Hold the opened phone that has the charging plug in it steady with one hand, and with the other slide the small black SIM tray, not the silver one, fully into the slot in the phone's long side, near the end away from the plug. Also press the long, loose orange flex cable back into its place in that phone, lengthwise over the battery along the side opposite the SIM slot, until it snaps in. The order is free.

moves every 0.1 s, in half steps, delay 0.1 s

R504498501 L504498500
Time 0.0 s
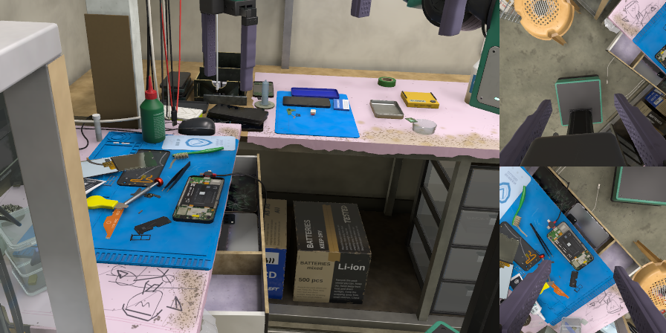C528 R493562433500600500566500425080e542513489 L535523359500600500434500575080e606486360

R504502501 L504502500
R503512499e498514499 L504514500e497516501
R503526499e499528497 L504528500e497534503
R504540501e500540500 L504540501e497544501
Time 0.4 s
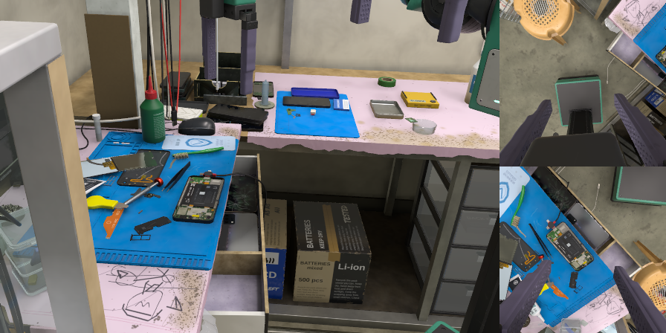C528 R493564432500600500566500425080e541514489 L535525359500600500434500575080e606486360

R502548501e499546502 L504548501e501542496
R502546501e499546502 L504548500e501540496
R504540501e500542500 L504542500e498542499
R506540500e500542500 L504540500e498542499
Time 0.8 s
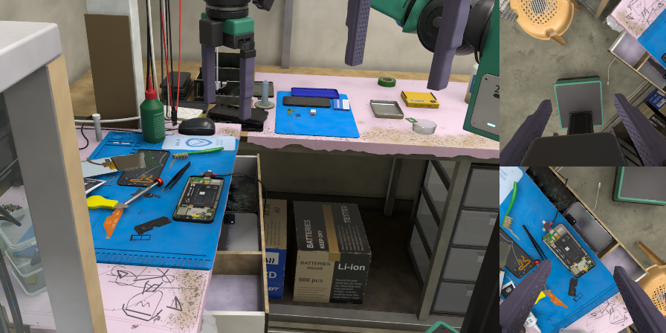C528 R493575433500600500566500425080e541524489 L535535359500600500434500575080e607495359

R504540500e500540500 L504540500e498542499
R502536501e500538500 L504538500e497542501
R504536501e500540500 L503538499e497542501
R504536501e500538500 L502536501e497542503
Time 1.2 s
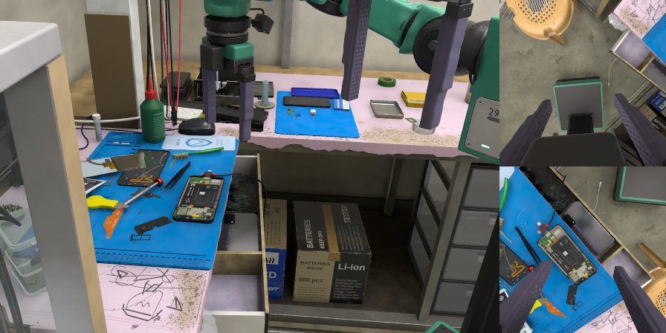C528 R493584433500600500566500425080e541532489 L535545359500600500434500575080e607504359

R504536501e500538500 L504536501e497542503
R504536500e498540499 L504538500e497542501
R504530500e499536497 L504532500e497542503
R502520501e501526498 L504520500e493540508
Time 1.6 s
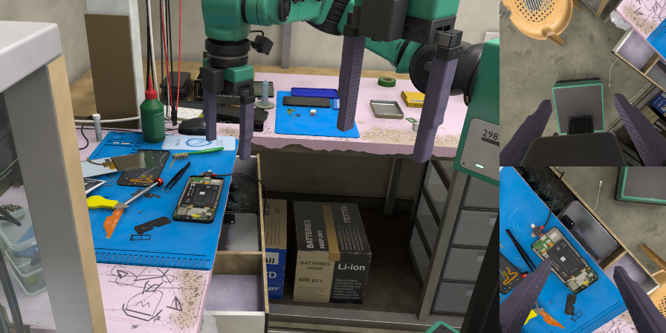C528 R493592433500600500566500425080e541541489 L535553359500600500434500575080e607513359

Le493524508
hold
hold
hold
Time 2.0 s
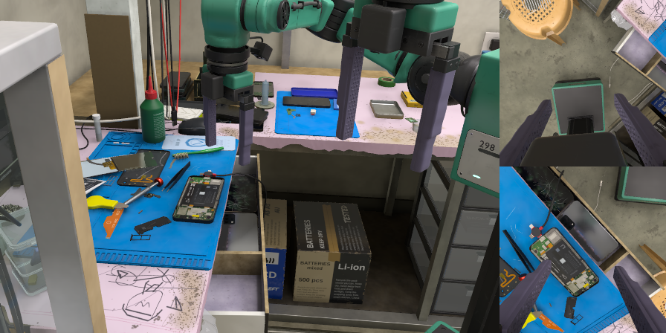C528 R493594433500600500566500425080e542545489 L535554359500600500434500575080e606518360

hold
hold
Le498508484
Le494514470
Le493518469
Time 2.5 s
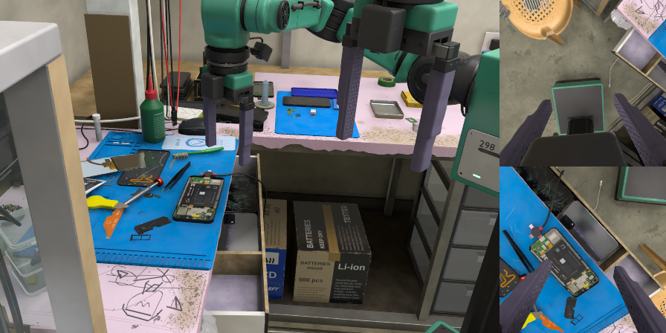C528 R493594433500600500566500425080e542545489 L535555359500600500434500575080e606518359

Le490522470
Le488524474
Le487528478
R504502501500498500460 L501500503499502502460e486528482
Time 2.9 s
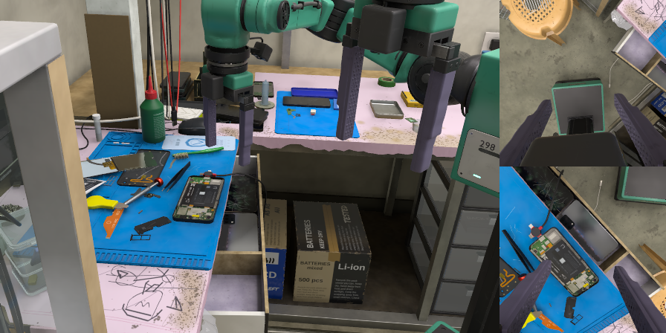C528 R493594433500600500566500425080e542545489 L535555359500600500434500575080e604522352

R500524506500484500460 L490510515504508506460e491522486
R494548510500468500460 L478522530506518511460e492518486
R486558508499452502460 L463532546508528518460e496518483
R480556501501442503481 L455538556510532523460
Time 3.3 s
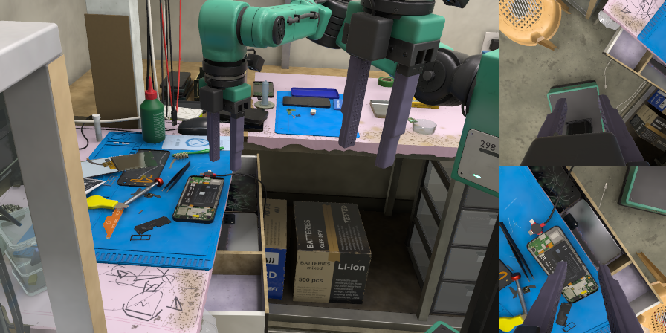C528 R492601434501600500578499437026e541548489 L531558364494600504442493581040e602527348

R479536494501446503500e483528489 L462536550508530523500
R480514486499456502500e486488482 L467530541507526520500
R480502479499460502500e487458473 L470526538505522519500
R475498475501452503500 L466530545504526523500
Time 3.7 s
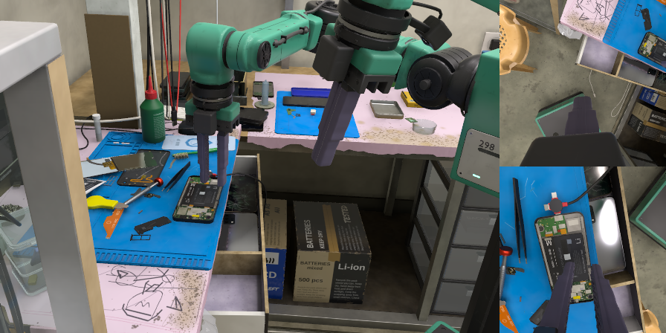C528 R487608432500600500596500471021e538551487 L522566374480597512462481591000e601531344

R467498470501442503500 L456538554504532527500
R462500464499438504500 L451542560506534530500
R463502462499436504500 L448544562504534534500
R462500464499434504500 L450544562502532535500
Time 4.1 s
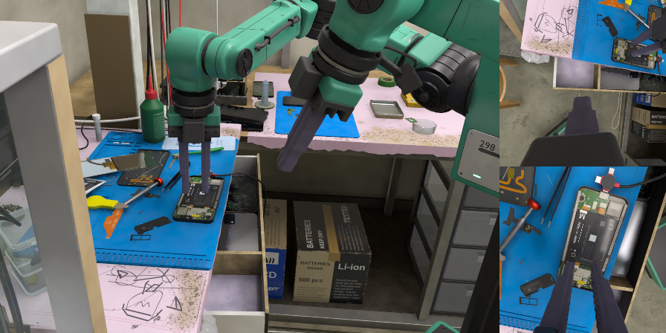C528 R480609426499600501600501508021e534540478 L513573384467592520485474595000e599537343

R462498466501434503500 L450542562500532534500e484532507
R462498466500436504500 L450542562497532535500
R464498467500436504500 L448542562496530537500
R464498467501436503500 L450542562495528536500
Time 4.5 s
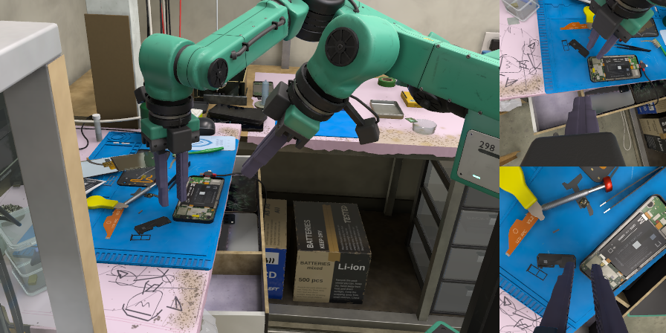C528 R470609417497600500580502560021e530538466 L500584400449580531519476595000e595545344

R462500464501436503500 L451542560495526536500
R462500464500434504500 L450542558494526538500
R462500466500434504500 L450544558491524539500e482542536
R462498466503436503500 L459552551493518534500e483540538
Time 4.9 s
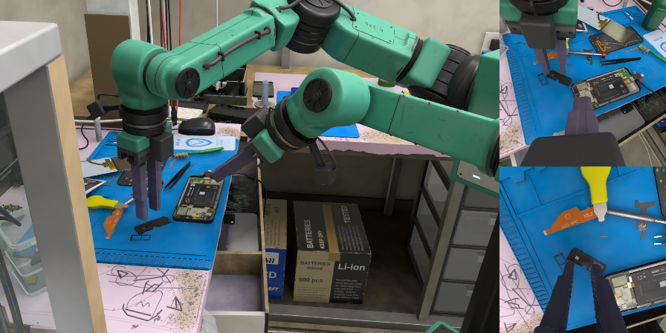C528 R462610410496600500541502591021e526540453 L488594413436567539543489590000e591554349

R464500467503438503500 L470562538494514526500
R474512473501450503500e500522427 L484558520495508518500
R487522484500468504500e503506448 L495546507
R494514493500484506500e504498474 L502526501
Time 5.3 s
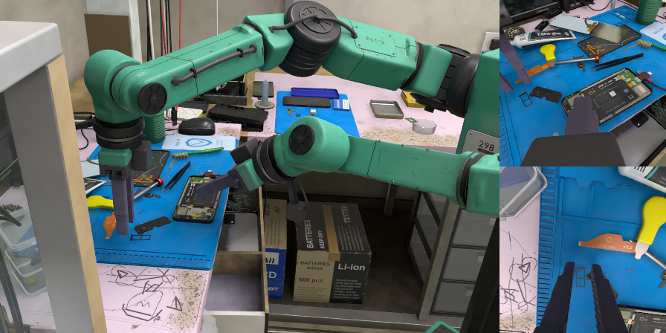C528 R455613403496600500501500600021e524545438 L483606420430558542552500586000e588563356

L504510500
hold
R504496501500500500500 L503498499
hold
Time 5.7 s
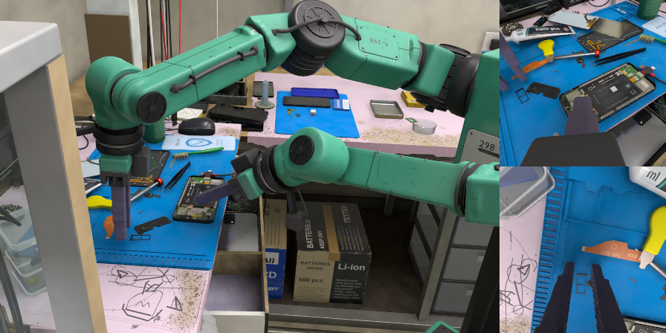C528 R454614403494600499497500600021e525544435 L483609420430557542551500586000e588566356

R504498500
hold
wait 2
L506496500
hold
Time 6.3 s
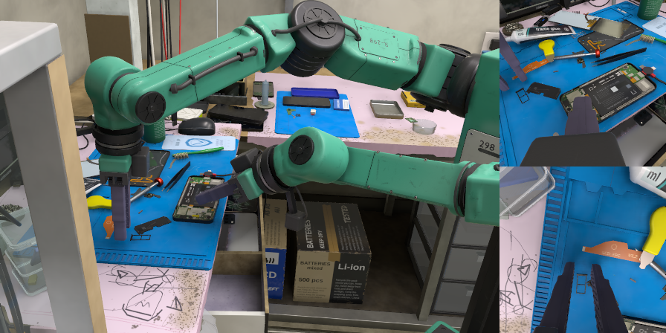C528 R454614403494600500497500600021e525544435 L482609420430557542551500586000e588566356

hold
R504502501499498502500
R504508500500496504500
R504508500501496503500
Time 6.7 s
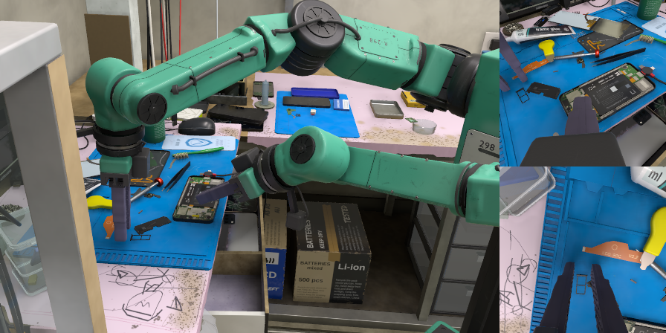C528 R454615403494600499496500600021e525544435 L483608420430557542551500586000e589566356

R504506501
R504506501
L503498499
R504500500
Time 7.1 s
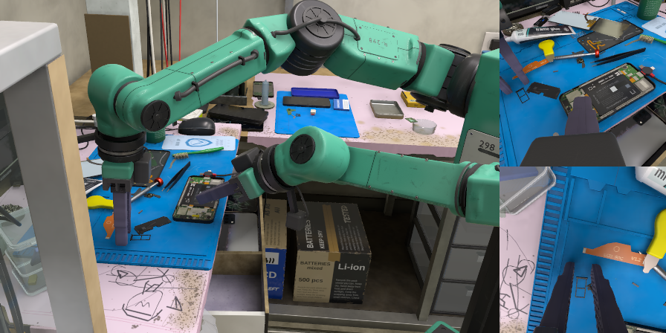C528 R454617403493600500494500600021e525544436 L483608420430557542551500586000e589566356

hold
R509500499501500498500
R515500501500500496500
R519500501500500494500
R519500501500500494500
R519502501500500494500
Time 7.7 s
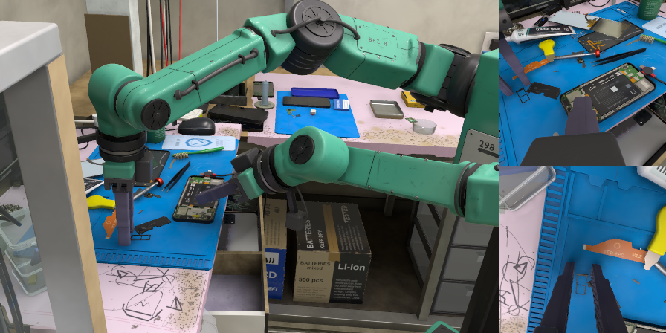C528 R455617403494600500494500600021e525544436 L483608420430557542551500586000e589566356

R519502501500500494500
R515500501500500494500
hold
R506500500
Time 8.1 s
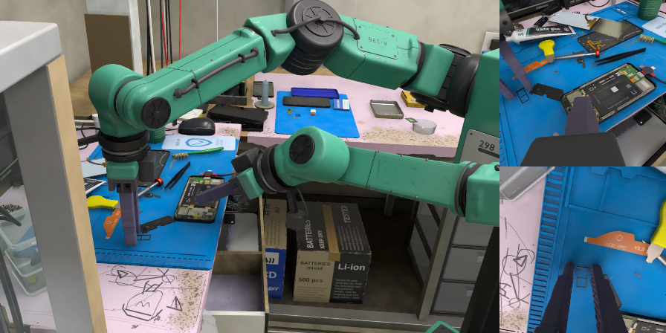C528 R458617403498600500494500600021e525544436 L483608420430557542551500586000e589566356

hold
R506500500500500500497
R506500500500500500496
hold
R504500501500500500497
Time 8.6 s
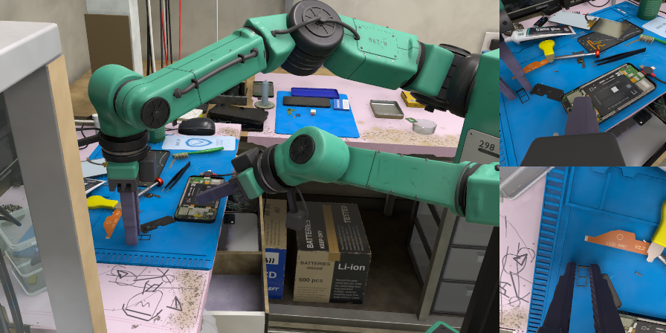C528 R458617403499600500494500600017e525544436 L483608420430557542551500586000e589566356

R504500501
hold
hold
R504496501500500500497 L506504500
R503490503500502500500 L506512500
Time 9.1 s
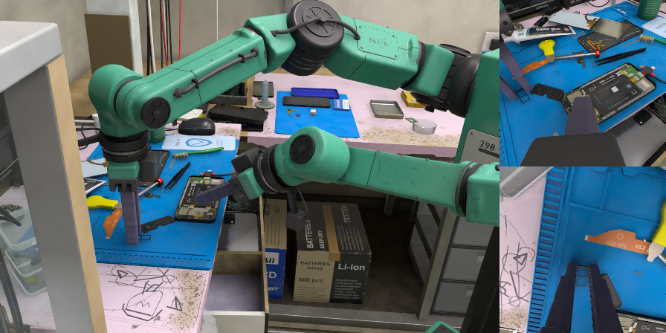C528 R458617403499600500494500600015e525544436 L483608420430557542551500586000e589566356

R503484508500504500500 L506516500
R506482517500506500500 L506514500
R512488535500510500500e500490545 L506514500
R516492547500514500500e504486562 L506514500
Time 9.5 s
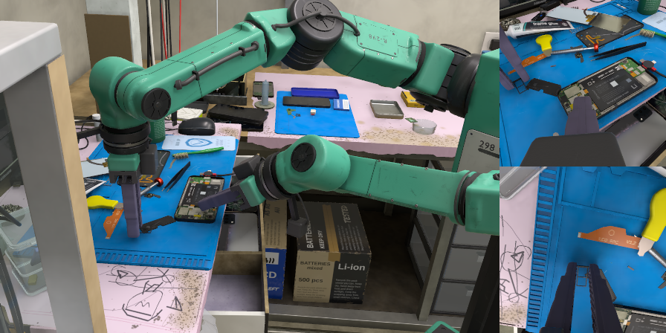C528 R459614406500600500498500600015e525543438 L484612420430557542551500586000e589568356

R520496553500516500500e508484563 L506512500
R521498551500516500500 L504510500
R518502543500514500500 L503514497
R512508535502512501500e507492526 L503518499
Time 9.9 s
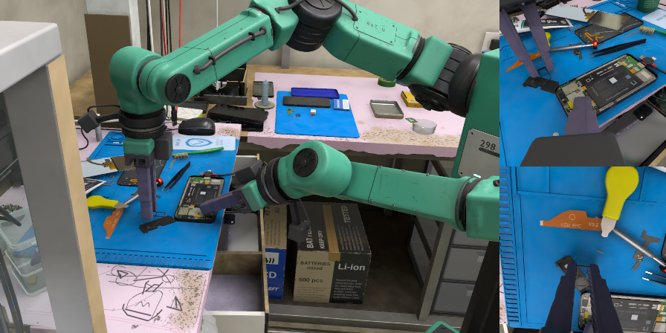C528 R462614417499600500509501600015e526539453 L484613420429556542551500586000e589569356

R505512519e503496508 L501518498
R502510507501502498500
R502508501 L501518496
R504502500
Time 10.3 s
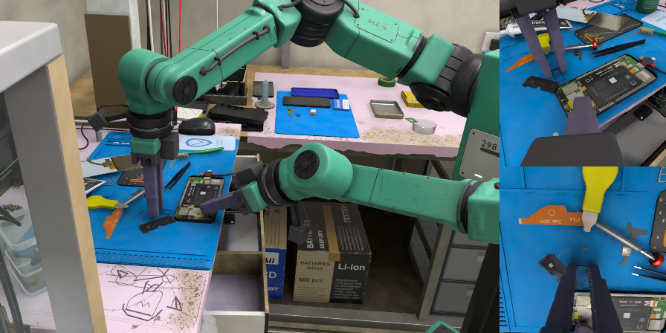C528 R464616420499600500514500599015e527538456 L484613420429555543552500586000e589570356

R507500498
R507500498
R504500500
hold
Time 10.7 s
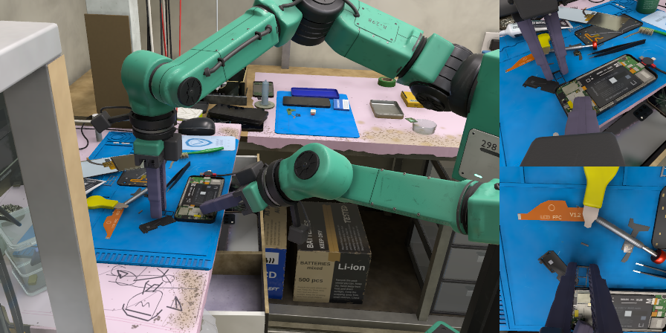C528 R465616420499600500513500599015e527538457 L484613420429555543552500586000e589570356

hold
R502500501
hold
R504500501
hold
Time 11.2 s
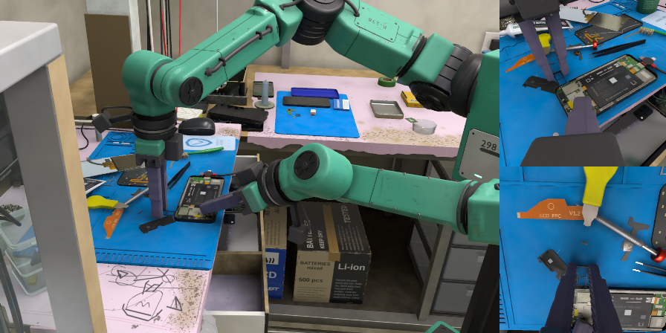C528 R465616420499600500514500599015e527538458 L484613420429555543552500586000e589570356

R503500499
R503500499
hold
R502502501
R504502501
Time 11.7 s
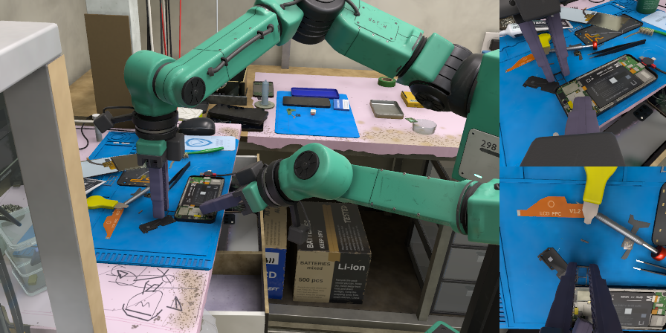C528 R466616420499600500514500599015e528537458 L484613420429555543552500586000e589570356

hold
R504500500
hold
R504500501
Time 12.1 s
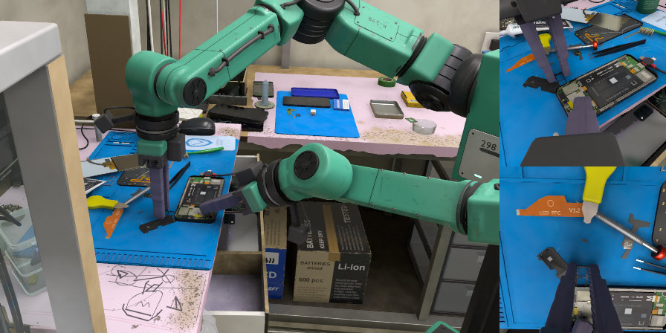C528 R466616420499600500514500599015e528537459 L484613420429555543552500586000e589570355

R505500504
hold
R503500503
R503500503
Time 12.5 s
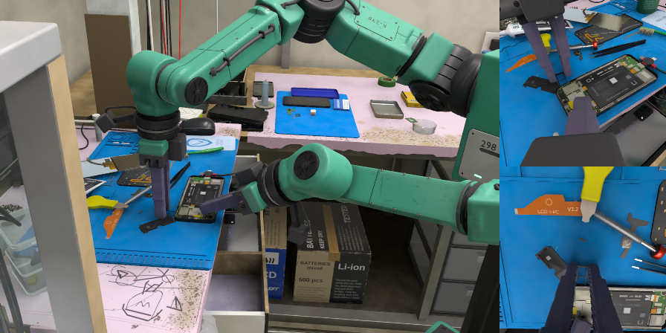C528 R467616421499600500514500599015e528537459 L484613420429555543552500586000e589570355

R504500501
R504500501
hold
hold
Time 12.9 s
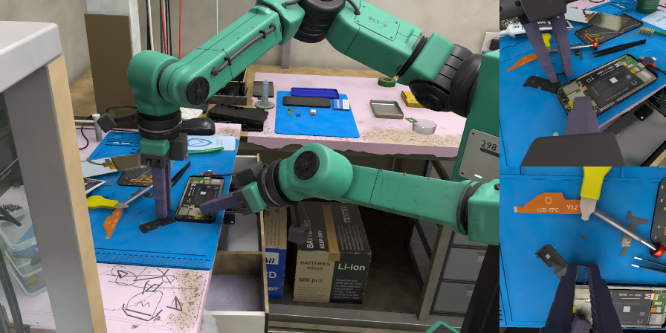C528 R467616421499600500514500599015e528537460 L484613420429555543552500586000e589570355

R503500499500494500500
R503500497500486500500
R505500498500484500500
R505500498500484500500
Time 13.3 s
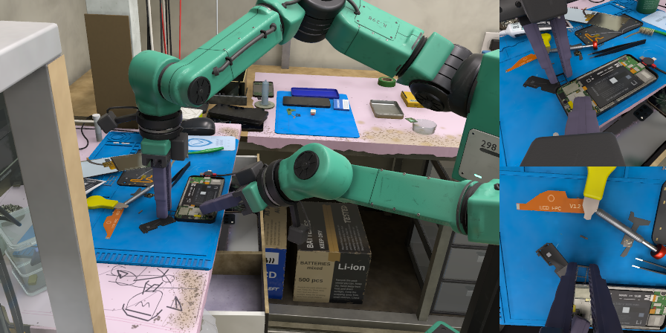C528 R467616421499600500509500600015e528537460 L484613420429555543552500586000e589570356

R505500498
R507500498501496498500
R506500500
R506500500
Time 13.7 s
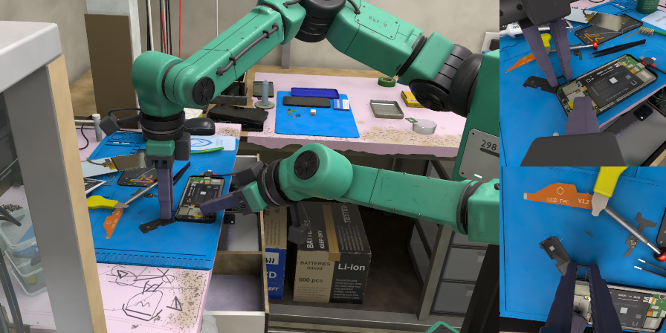C528 R469616420499600500501500600015e528537461 L484613420429555543552500586000e589570356

hold
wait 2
R500500500500500500505
hold
hold
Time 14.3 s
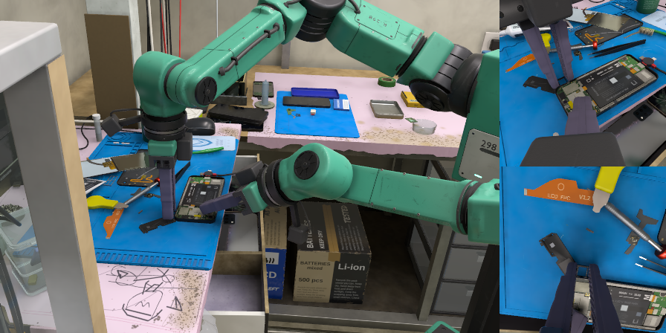C528 R469616420499600500501500600015e529537462 L484613420429555543552500586000e589570356

hold
hold
hold
R496500500500502500500
R489500502500506500500
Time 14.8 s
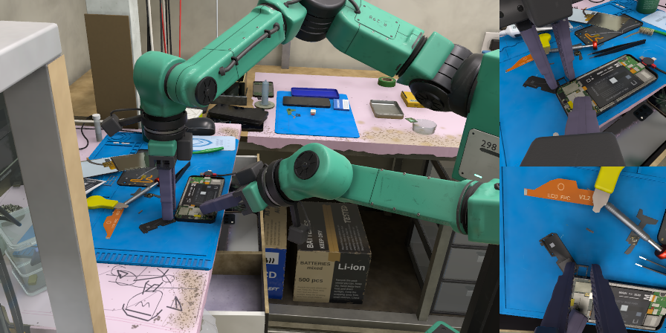C528 R469616420499600500501500600020e529537462 L484613420429555543552500586000e589570356

R485500501500508500500
R483500500500508500500
R487500501501506498500
hold
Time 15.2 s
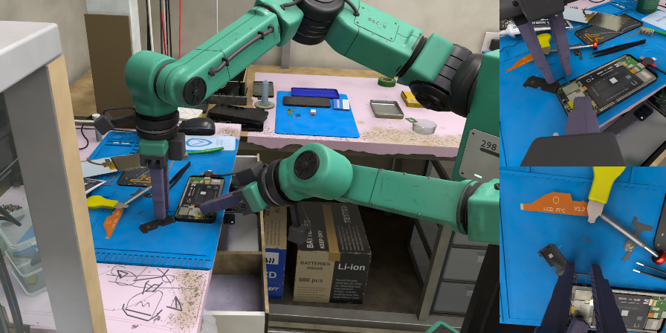C528 R466616420500600500507500600020e528538459 L484613420429555543552500586000e589570356

hold
hold
R497500501499502502480
R496500500
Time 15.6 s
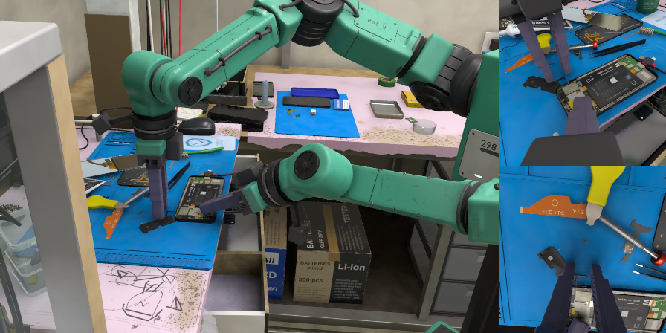C528 R466616420500600500508500600020e527538458 L484613420429555543552500586000e589570356

hold
hold
R506500500
R511502500
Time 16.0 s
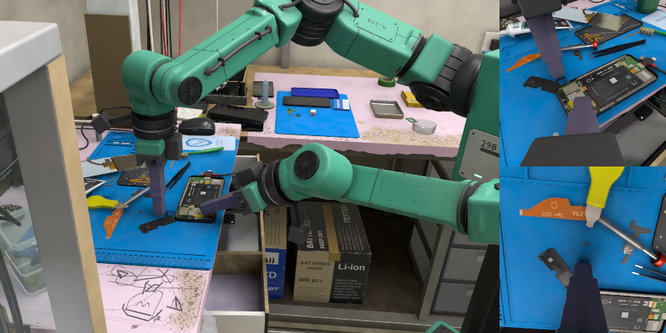C528 R465616420499600500508500600000e527538458 L484613420429555543552500586000e589570356

R511500498
R509500499
R509500499
R509502499
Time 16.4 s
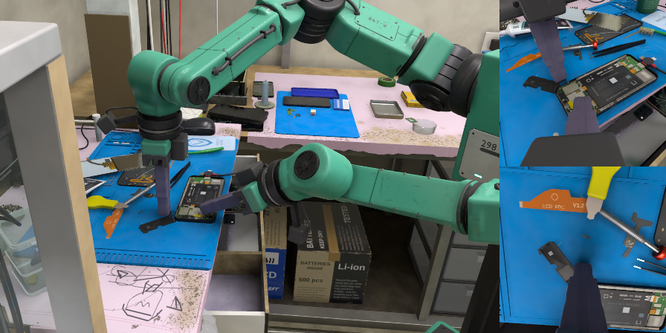C528 R467616420499600500508500600000e528538460 L484613420429555543552500586000e589570356

R509502499
R508500501
R508500501
R507500498
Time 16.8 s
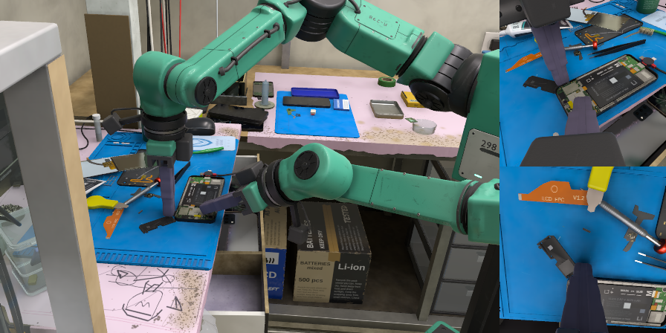C528 R470616420499600500508500600000e529537462 L484613420429555543552500586000e589570356

R507500498
R509500499
R511500500
hold
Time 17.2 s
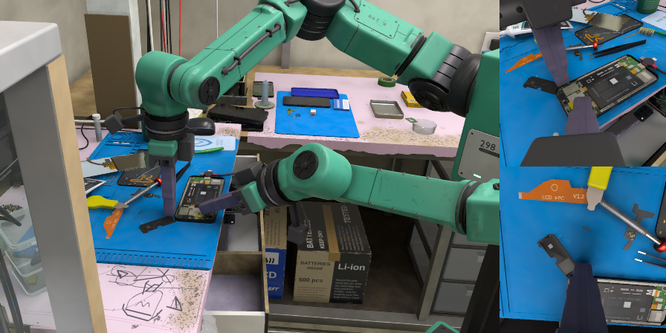C528 R470616420498600500508500600000e529537463 L484613420429555543552500586000e589570355

hold
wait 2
R511500498
R513500499
hold
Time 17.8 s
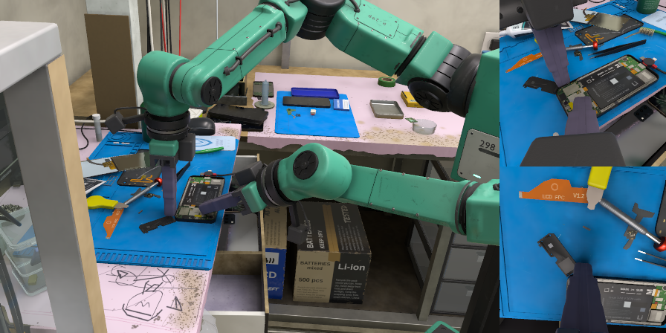C528 R470616420498600500508500600000e529536463 L484613420429555543552500586000e589570355

hold
hold
R513502499
hold
hold
R513502499
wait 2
R513500499 L503520499
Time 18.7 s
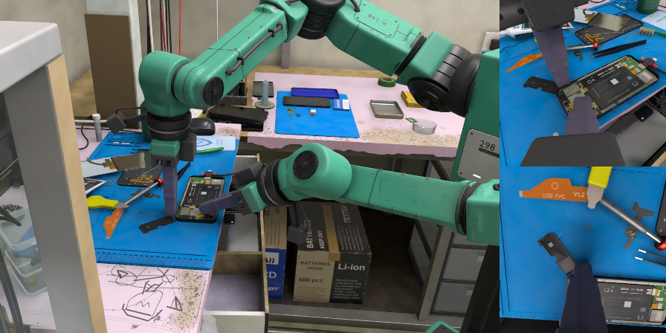C528 R470616420497600500508500600000e530536464 L484613420429555543552500586000e589570355

L503522499
R515502499 L503524497
Re499494491 L504526495
R515502499500500494500
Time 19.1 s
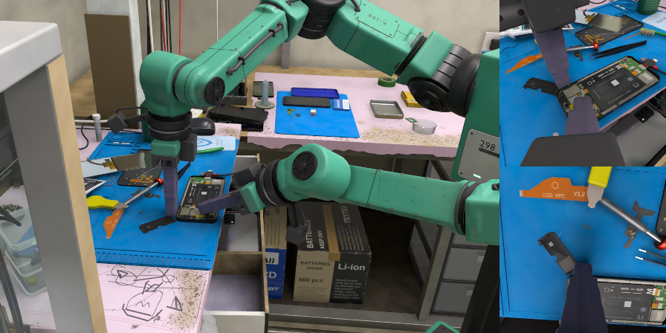C528 R470616420497600500508500600000e530536464 L483613420428555543552500586000e589571356

R515500499
L503526497
hold
hold
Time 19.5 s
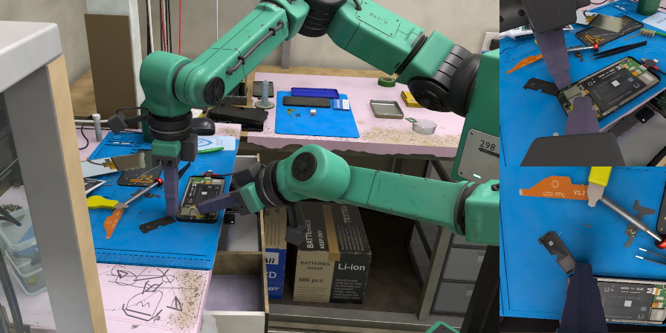C528 R471616420498600500508500600000e530535463 L483613420428555543552500586000e589571356

hold
R509500499
R501500498500498496500 L506524496
R496494499500496496500 L508512497
R489486500 L508500497
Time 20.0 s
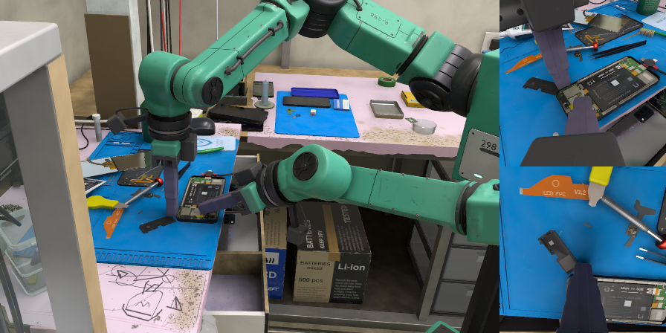C528 R471616420499600500507501600000e529536462 L484613420428555543552500586000e589571356

R489482500 L505486498
R494478500 L506476500
R500482500 L509480499
L508490501
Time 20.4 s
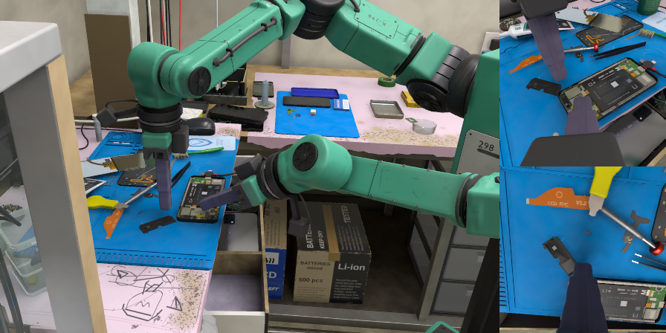C528 R468612420500600499507500600000e529535461 L484611420429557542551500586000e589568355

hold
hold
R502498501
hold
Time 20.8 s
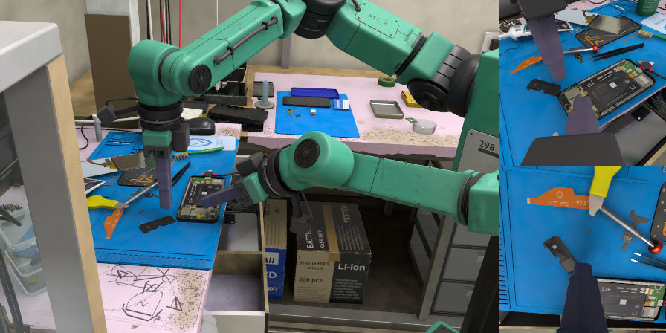C528 R468612420500600500507500600000e529535461 L485610420430557542551500586000e589568354

R498498499499508502527 L507496498
R493498497496522500500 L511494494
R485498494493536502500 L515494489
R479498492489548500500 L518492487
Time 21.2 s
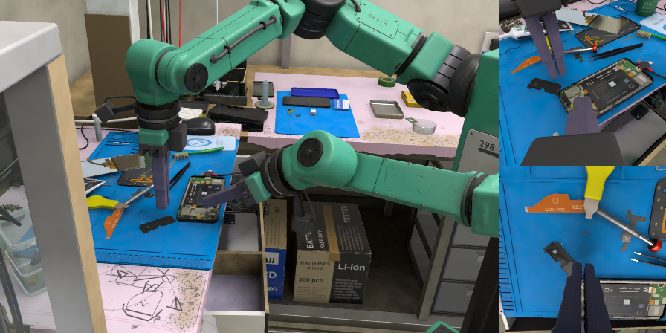C528 R467612419500600497518503598019e529535460 L486610419430557542551500586000e590567353

R478498491487556499500 L523488485
R476498491485560499500 L528486483
R476496491486560497500 L531484480e516488463
R475496493487558495500 L531484480
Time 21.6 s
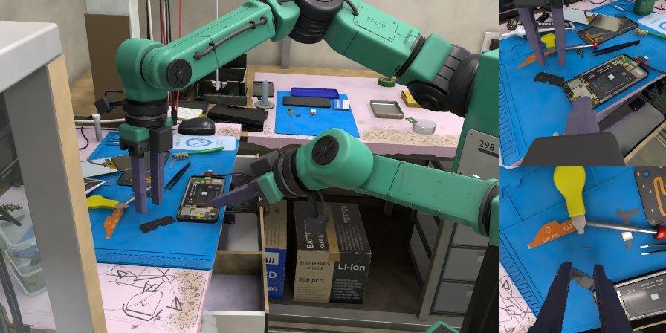C528 R461612418498599488558511581027e528537458 L491607416429557542551500586000e592567347

R475498493487558495500 L532484478
R474498490485558494500 L532484478
R476496491484558492500 L531484480
R476496491485556490500e491514473 L529486481
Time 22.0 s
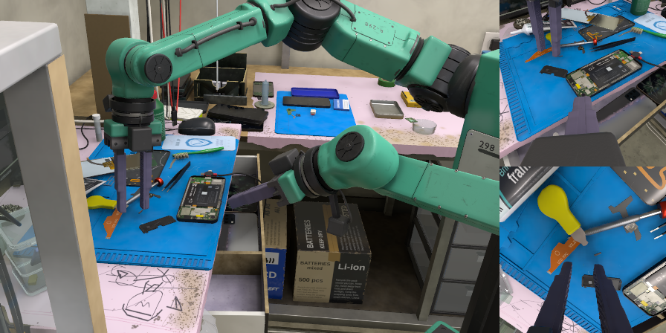C528 R455612416496598480585514552027e526539455 L496604411429557542551500586000e596565338

R475496493485556490500e490518477 L526488482
R475498493485556488500e489528479 L523490485
R479502494487548489500 L519490490
R487506495490534492500 L513492494
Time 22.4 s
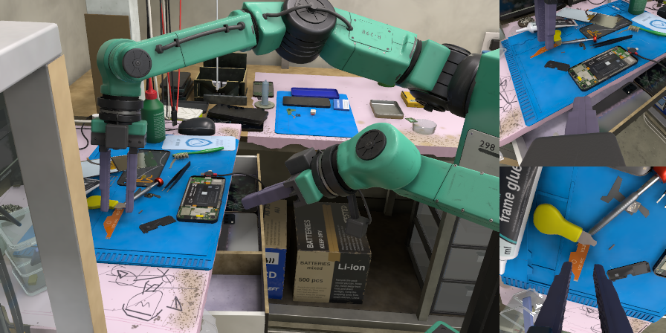C528 R449612414494596471599509509027e524543450 L502602407429557542551500586000e600564333

R495506496493520495500 L508496495
hold
R502498501
hold
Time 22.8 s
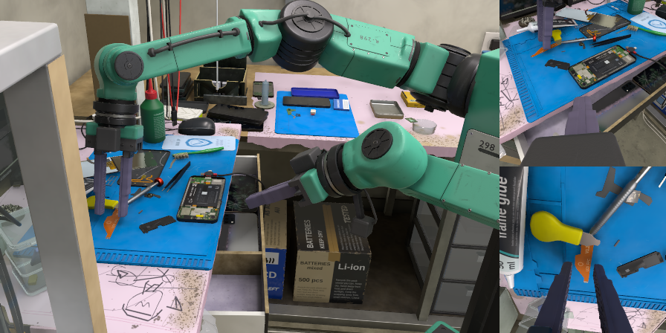C528 R447613413493594467600504492027e523546448 L503601406430557542551500586000e601563331

R504498500
hold
hold
R506504502
R506512502
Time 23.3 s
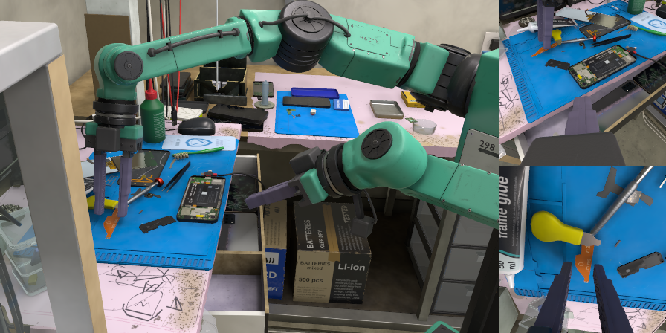C528 R447613413493594467600504492027e523546448 L503601406430557542551500586000e601563331

R506514500500498500500
R504510500
hold
hold
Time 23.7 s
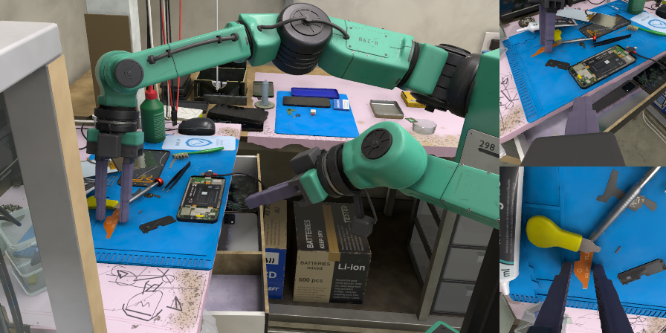C528 R447616413494594467600504493027e523548448 L503601406430557542551500586000e601563331

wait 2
R504500500499500502497
R503500499499500502496
R502500501
hold
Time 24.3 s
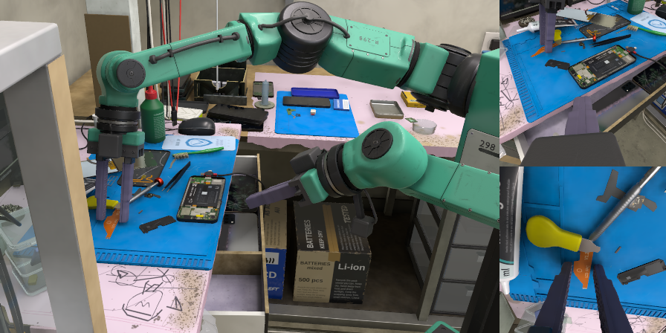C528 R447616413493594467600505493026e523547449 L503601406430557542551500586000e601563331

R502500501502500501497
hold
hold
hold
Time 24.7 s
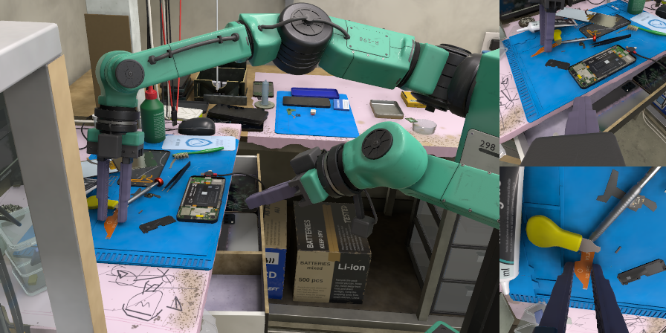C528 R447616413493594468600505493022e523548448 L503601406430557542551500586000e601563331

R505496493
R506494485
R510488480
R516480480
R533474502
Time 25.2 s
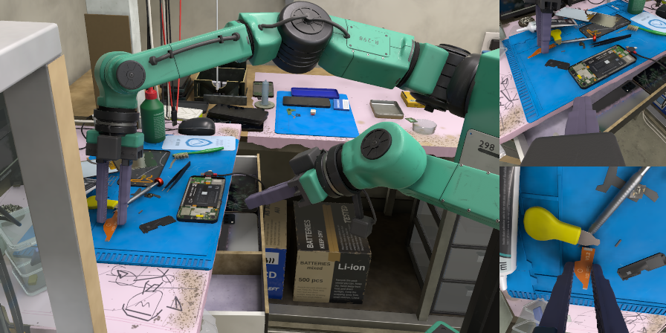C528 R447615411493594468600505493022e523546448 L503601406430557542551500586000e601563331

R554470527497500501500
R575474546496498500500
R584482556496498499500
R579492550e547498595
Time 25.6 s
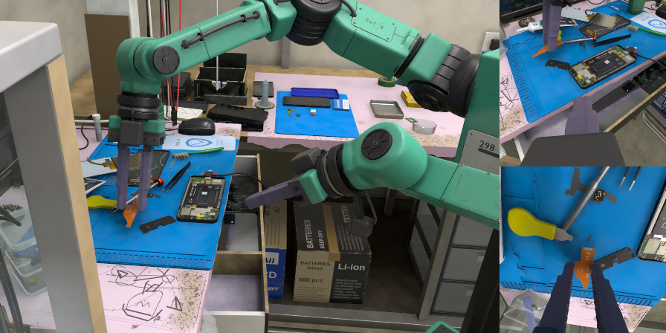C528 R458610415492594466600506493022e529538465 L503601406430557542551500586000e601563331

R571500544499498497500e544516581
R568502541499498497500e546514569
R572504542498496499500e552486550
R574506548e558460533
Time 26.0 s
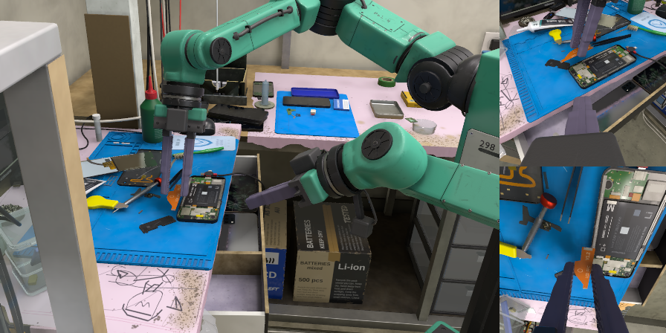C528 R471609424493593464600505494022e540539485 L503601406430557542551500586000e601563331

R564512546499500497500e550464521
R548514536499500497500
R526510523
hold
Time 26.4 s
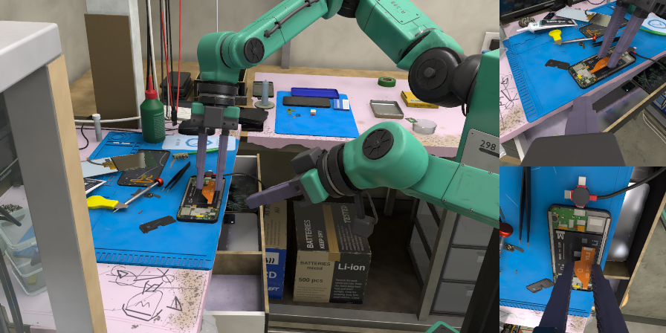C528 R485611433493592462600506495022e552531490 L503601406430557542551500586000e601563331

L503498499
hold
R504498501
hold
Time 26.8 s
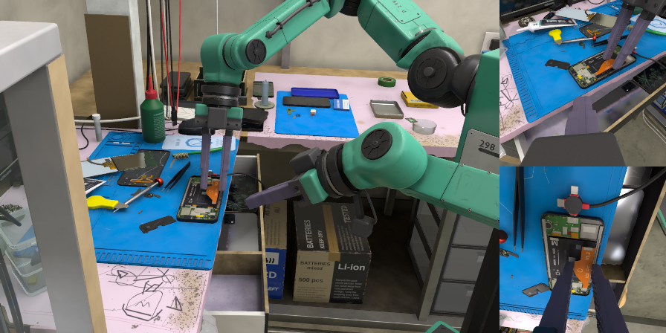C528 R487613434494592462600505495022e552531491 L503601406430557542551500586000e601563331

R502500501
R502508501
R502510501
hold
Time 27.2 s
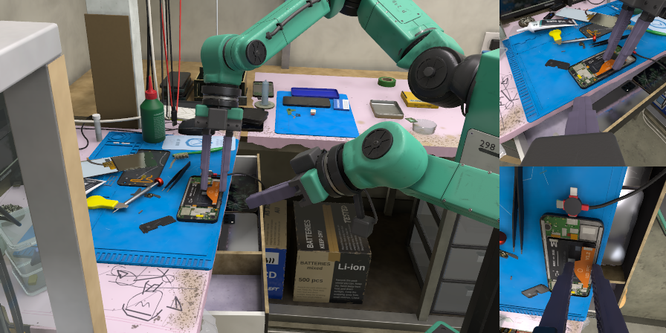C528 R487614435494592462600505495022e552531491 L503601406430557542551500586000e601563331

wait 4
R504498500
hold
hold
R503498499500500500505
hold
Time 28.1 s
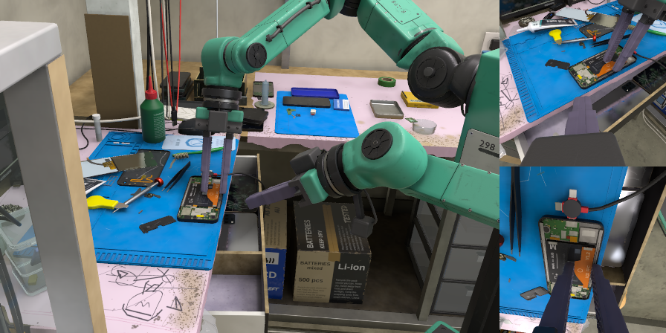C528 R487614435494592462600505495022e552531491 L503601406430557542551500586000e601563331

hold
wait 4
R502494501502500501500
R503490499506500500500
R503490499513500499500
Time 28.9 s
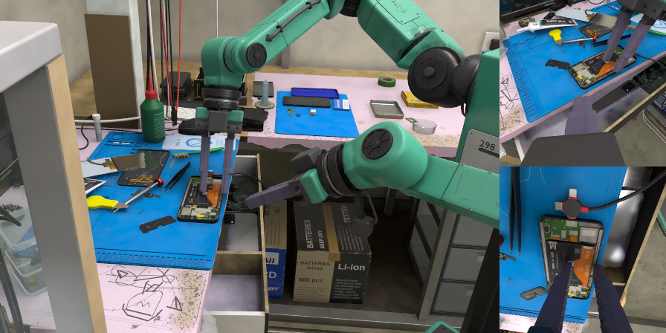C528 R487614435494593463600505495027e552531490 L503601406430557542551500586000e601563331

R503496497520502497500
R503498497526502495500
R503498497527502496500
R501498496527502496500e471492465
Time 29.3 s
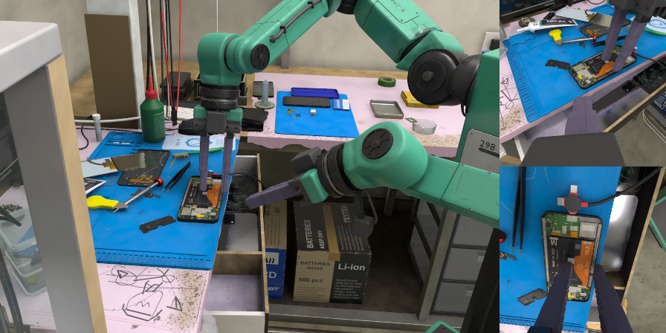C528 R487613434496597477600503495027e549530487 L503601406430557542551500586000e601563331

R503498499527502496500
R503498499523500496500
R503496499516500498500
hold
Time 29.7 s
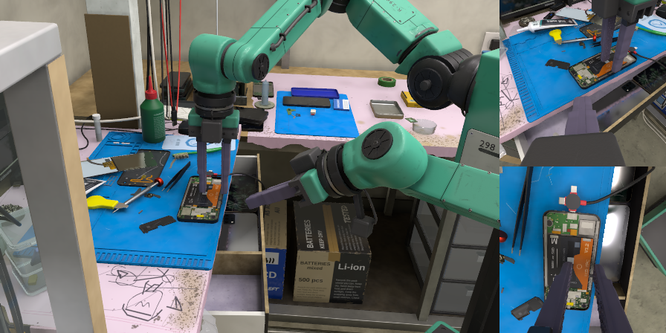C528 R487613434499600497600500494027e543528479 L503601406430557542551500586000e601563331

hold
R502498501500500500473
R500500500
R501500498
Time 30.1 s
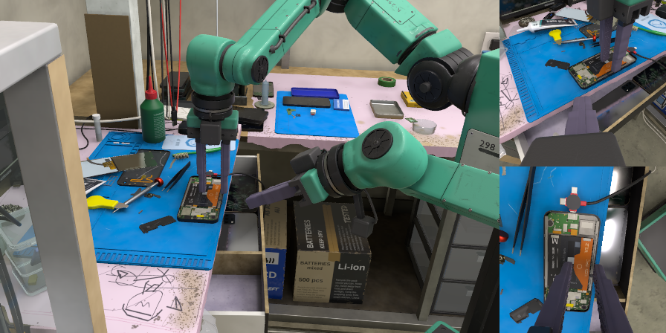C528 R487613434500600500600500494027e542528478 L503601406430557542551500586000e601563331

R503502499
R503504499
R502506501
R502506501
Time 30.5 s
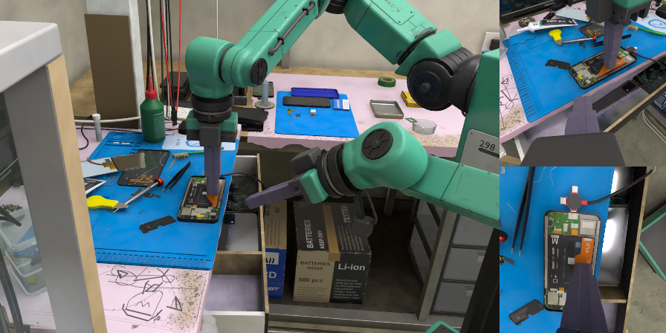C528 R487614433500600500600500494000e542528478 L503601406430557542551500586000e601563331

R504506501
R504506500
R504508500
R504510500
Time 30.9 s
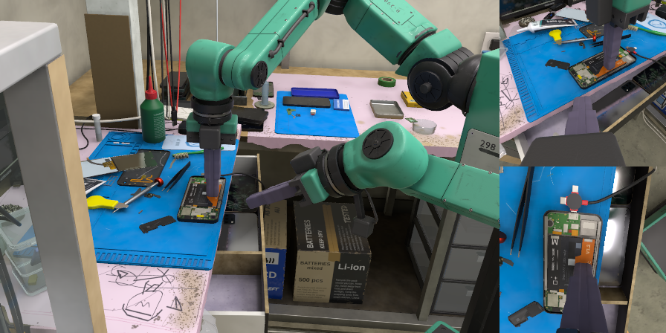C528 R487615433499600500600501494000e541528478 L503601406430557542551500586000e601563331

R504512501
hold
hold
hold
R503500499
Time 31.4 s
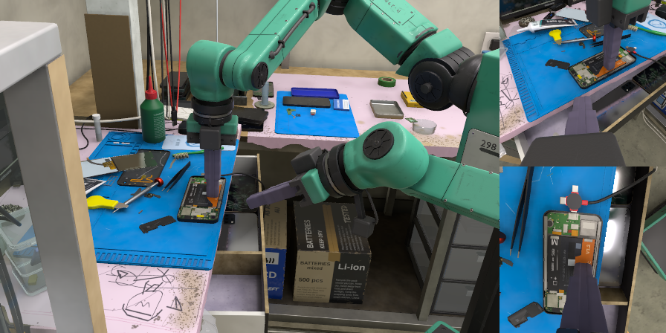C528 R487615433499600500600501494000e541528478 L504601406430557542551500586000e601563331

R504492500
R504482500
R504478501
R503484499
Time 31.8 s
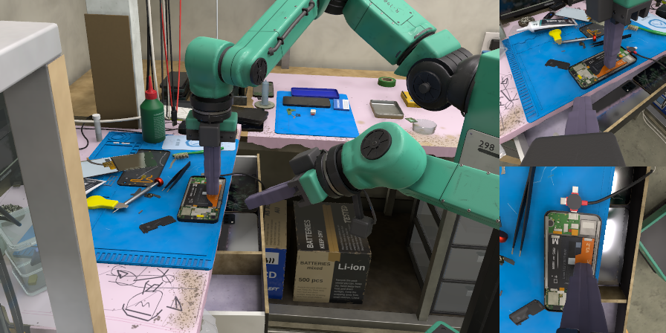C528 R487613433500600500600500494000e542528478 L503601406430557542551500586000e601563331

hold
hold
hold
R493484495500500500540 L502498501500500500540
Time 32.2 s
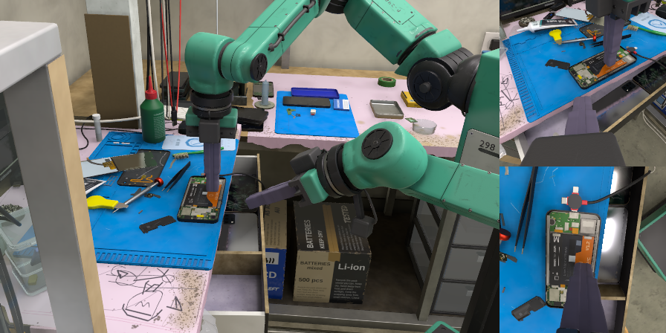C528 R487612433500600500600500494000e542528478 L503601406430557542551500586000e601563331

R482470491500500500540e491496484 L502498501500500500540
R473456486500500500540e488494476 L503498499500500500540
R469448482500500500540e485496471 L503498499500500500540
R472456485499500502540 L503498499500500500540
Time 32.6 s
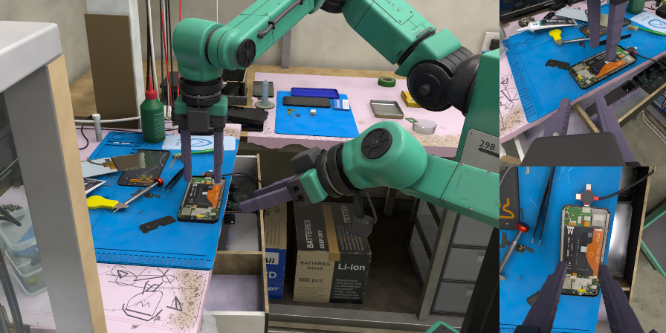C528 R482605431500600500600500494054e541527475 L503601406430558542551500586040e601563331

R480468490 L504498501500500500540
R493482495500500500500 L504498501
hold
hold
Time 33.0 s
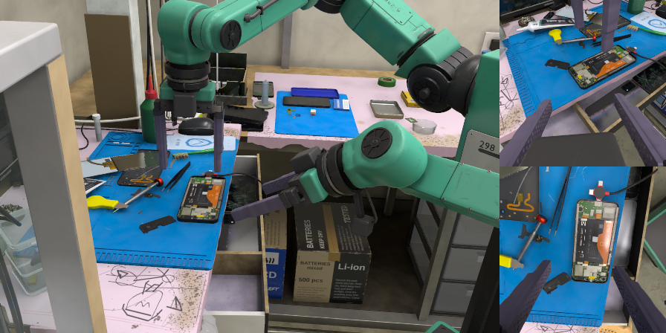C528 R478599429500600500600500494080e539527471 L503601406430558542551500586080e601563331

R502498501
hold
hold
hold
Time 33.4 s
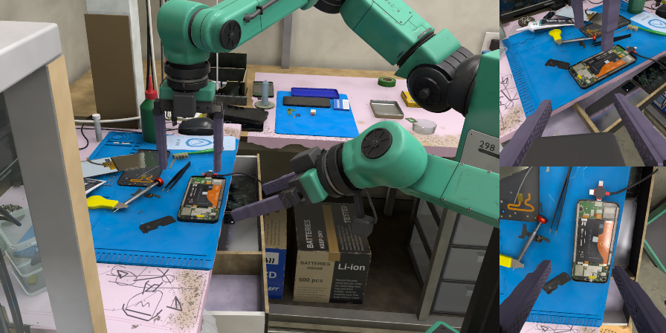C528 R478599429500600500600500494080e539527471 L503601406430558542551500586080e601563331

hold
hold
hold
hold
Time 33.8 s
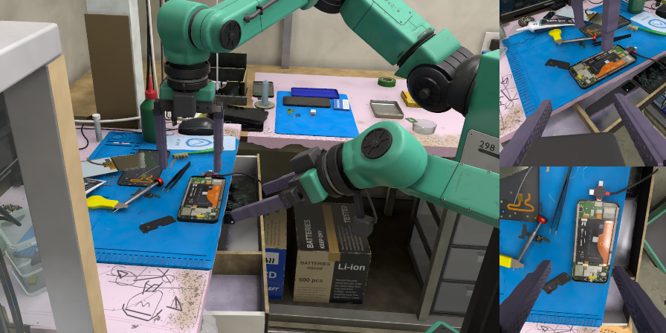C528 R478599429500600500600500494080e539527471 L503601406430558542551500586080e601563331

done
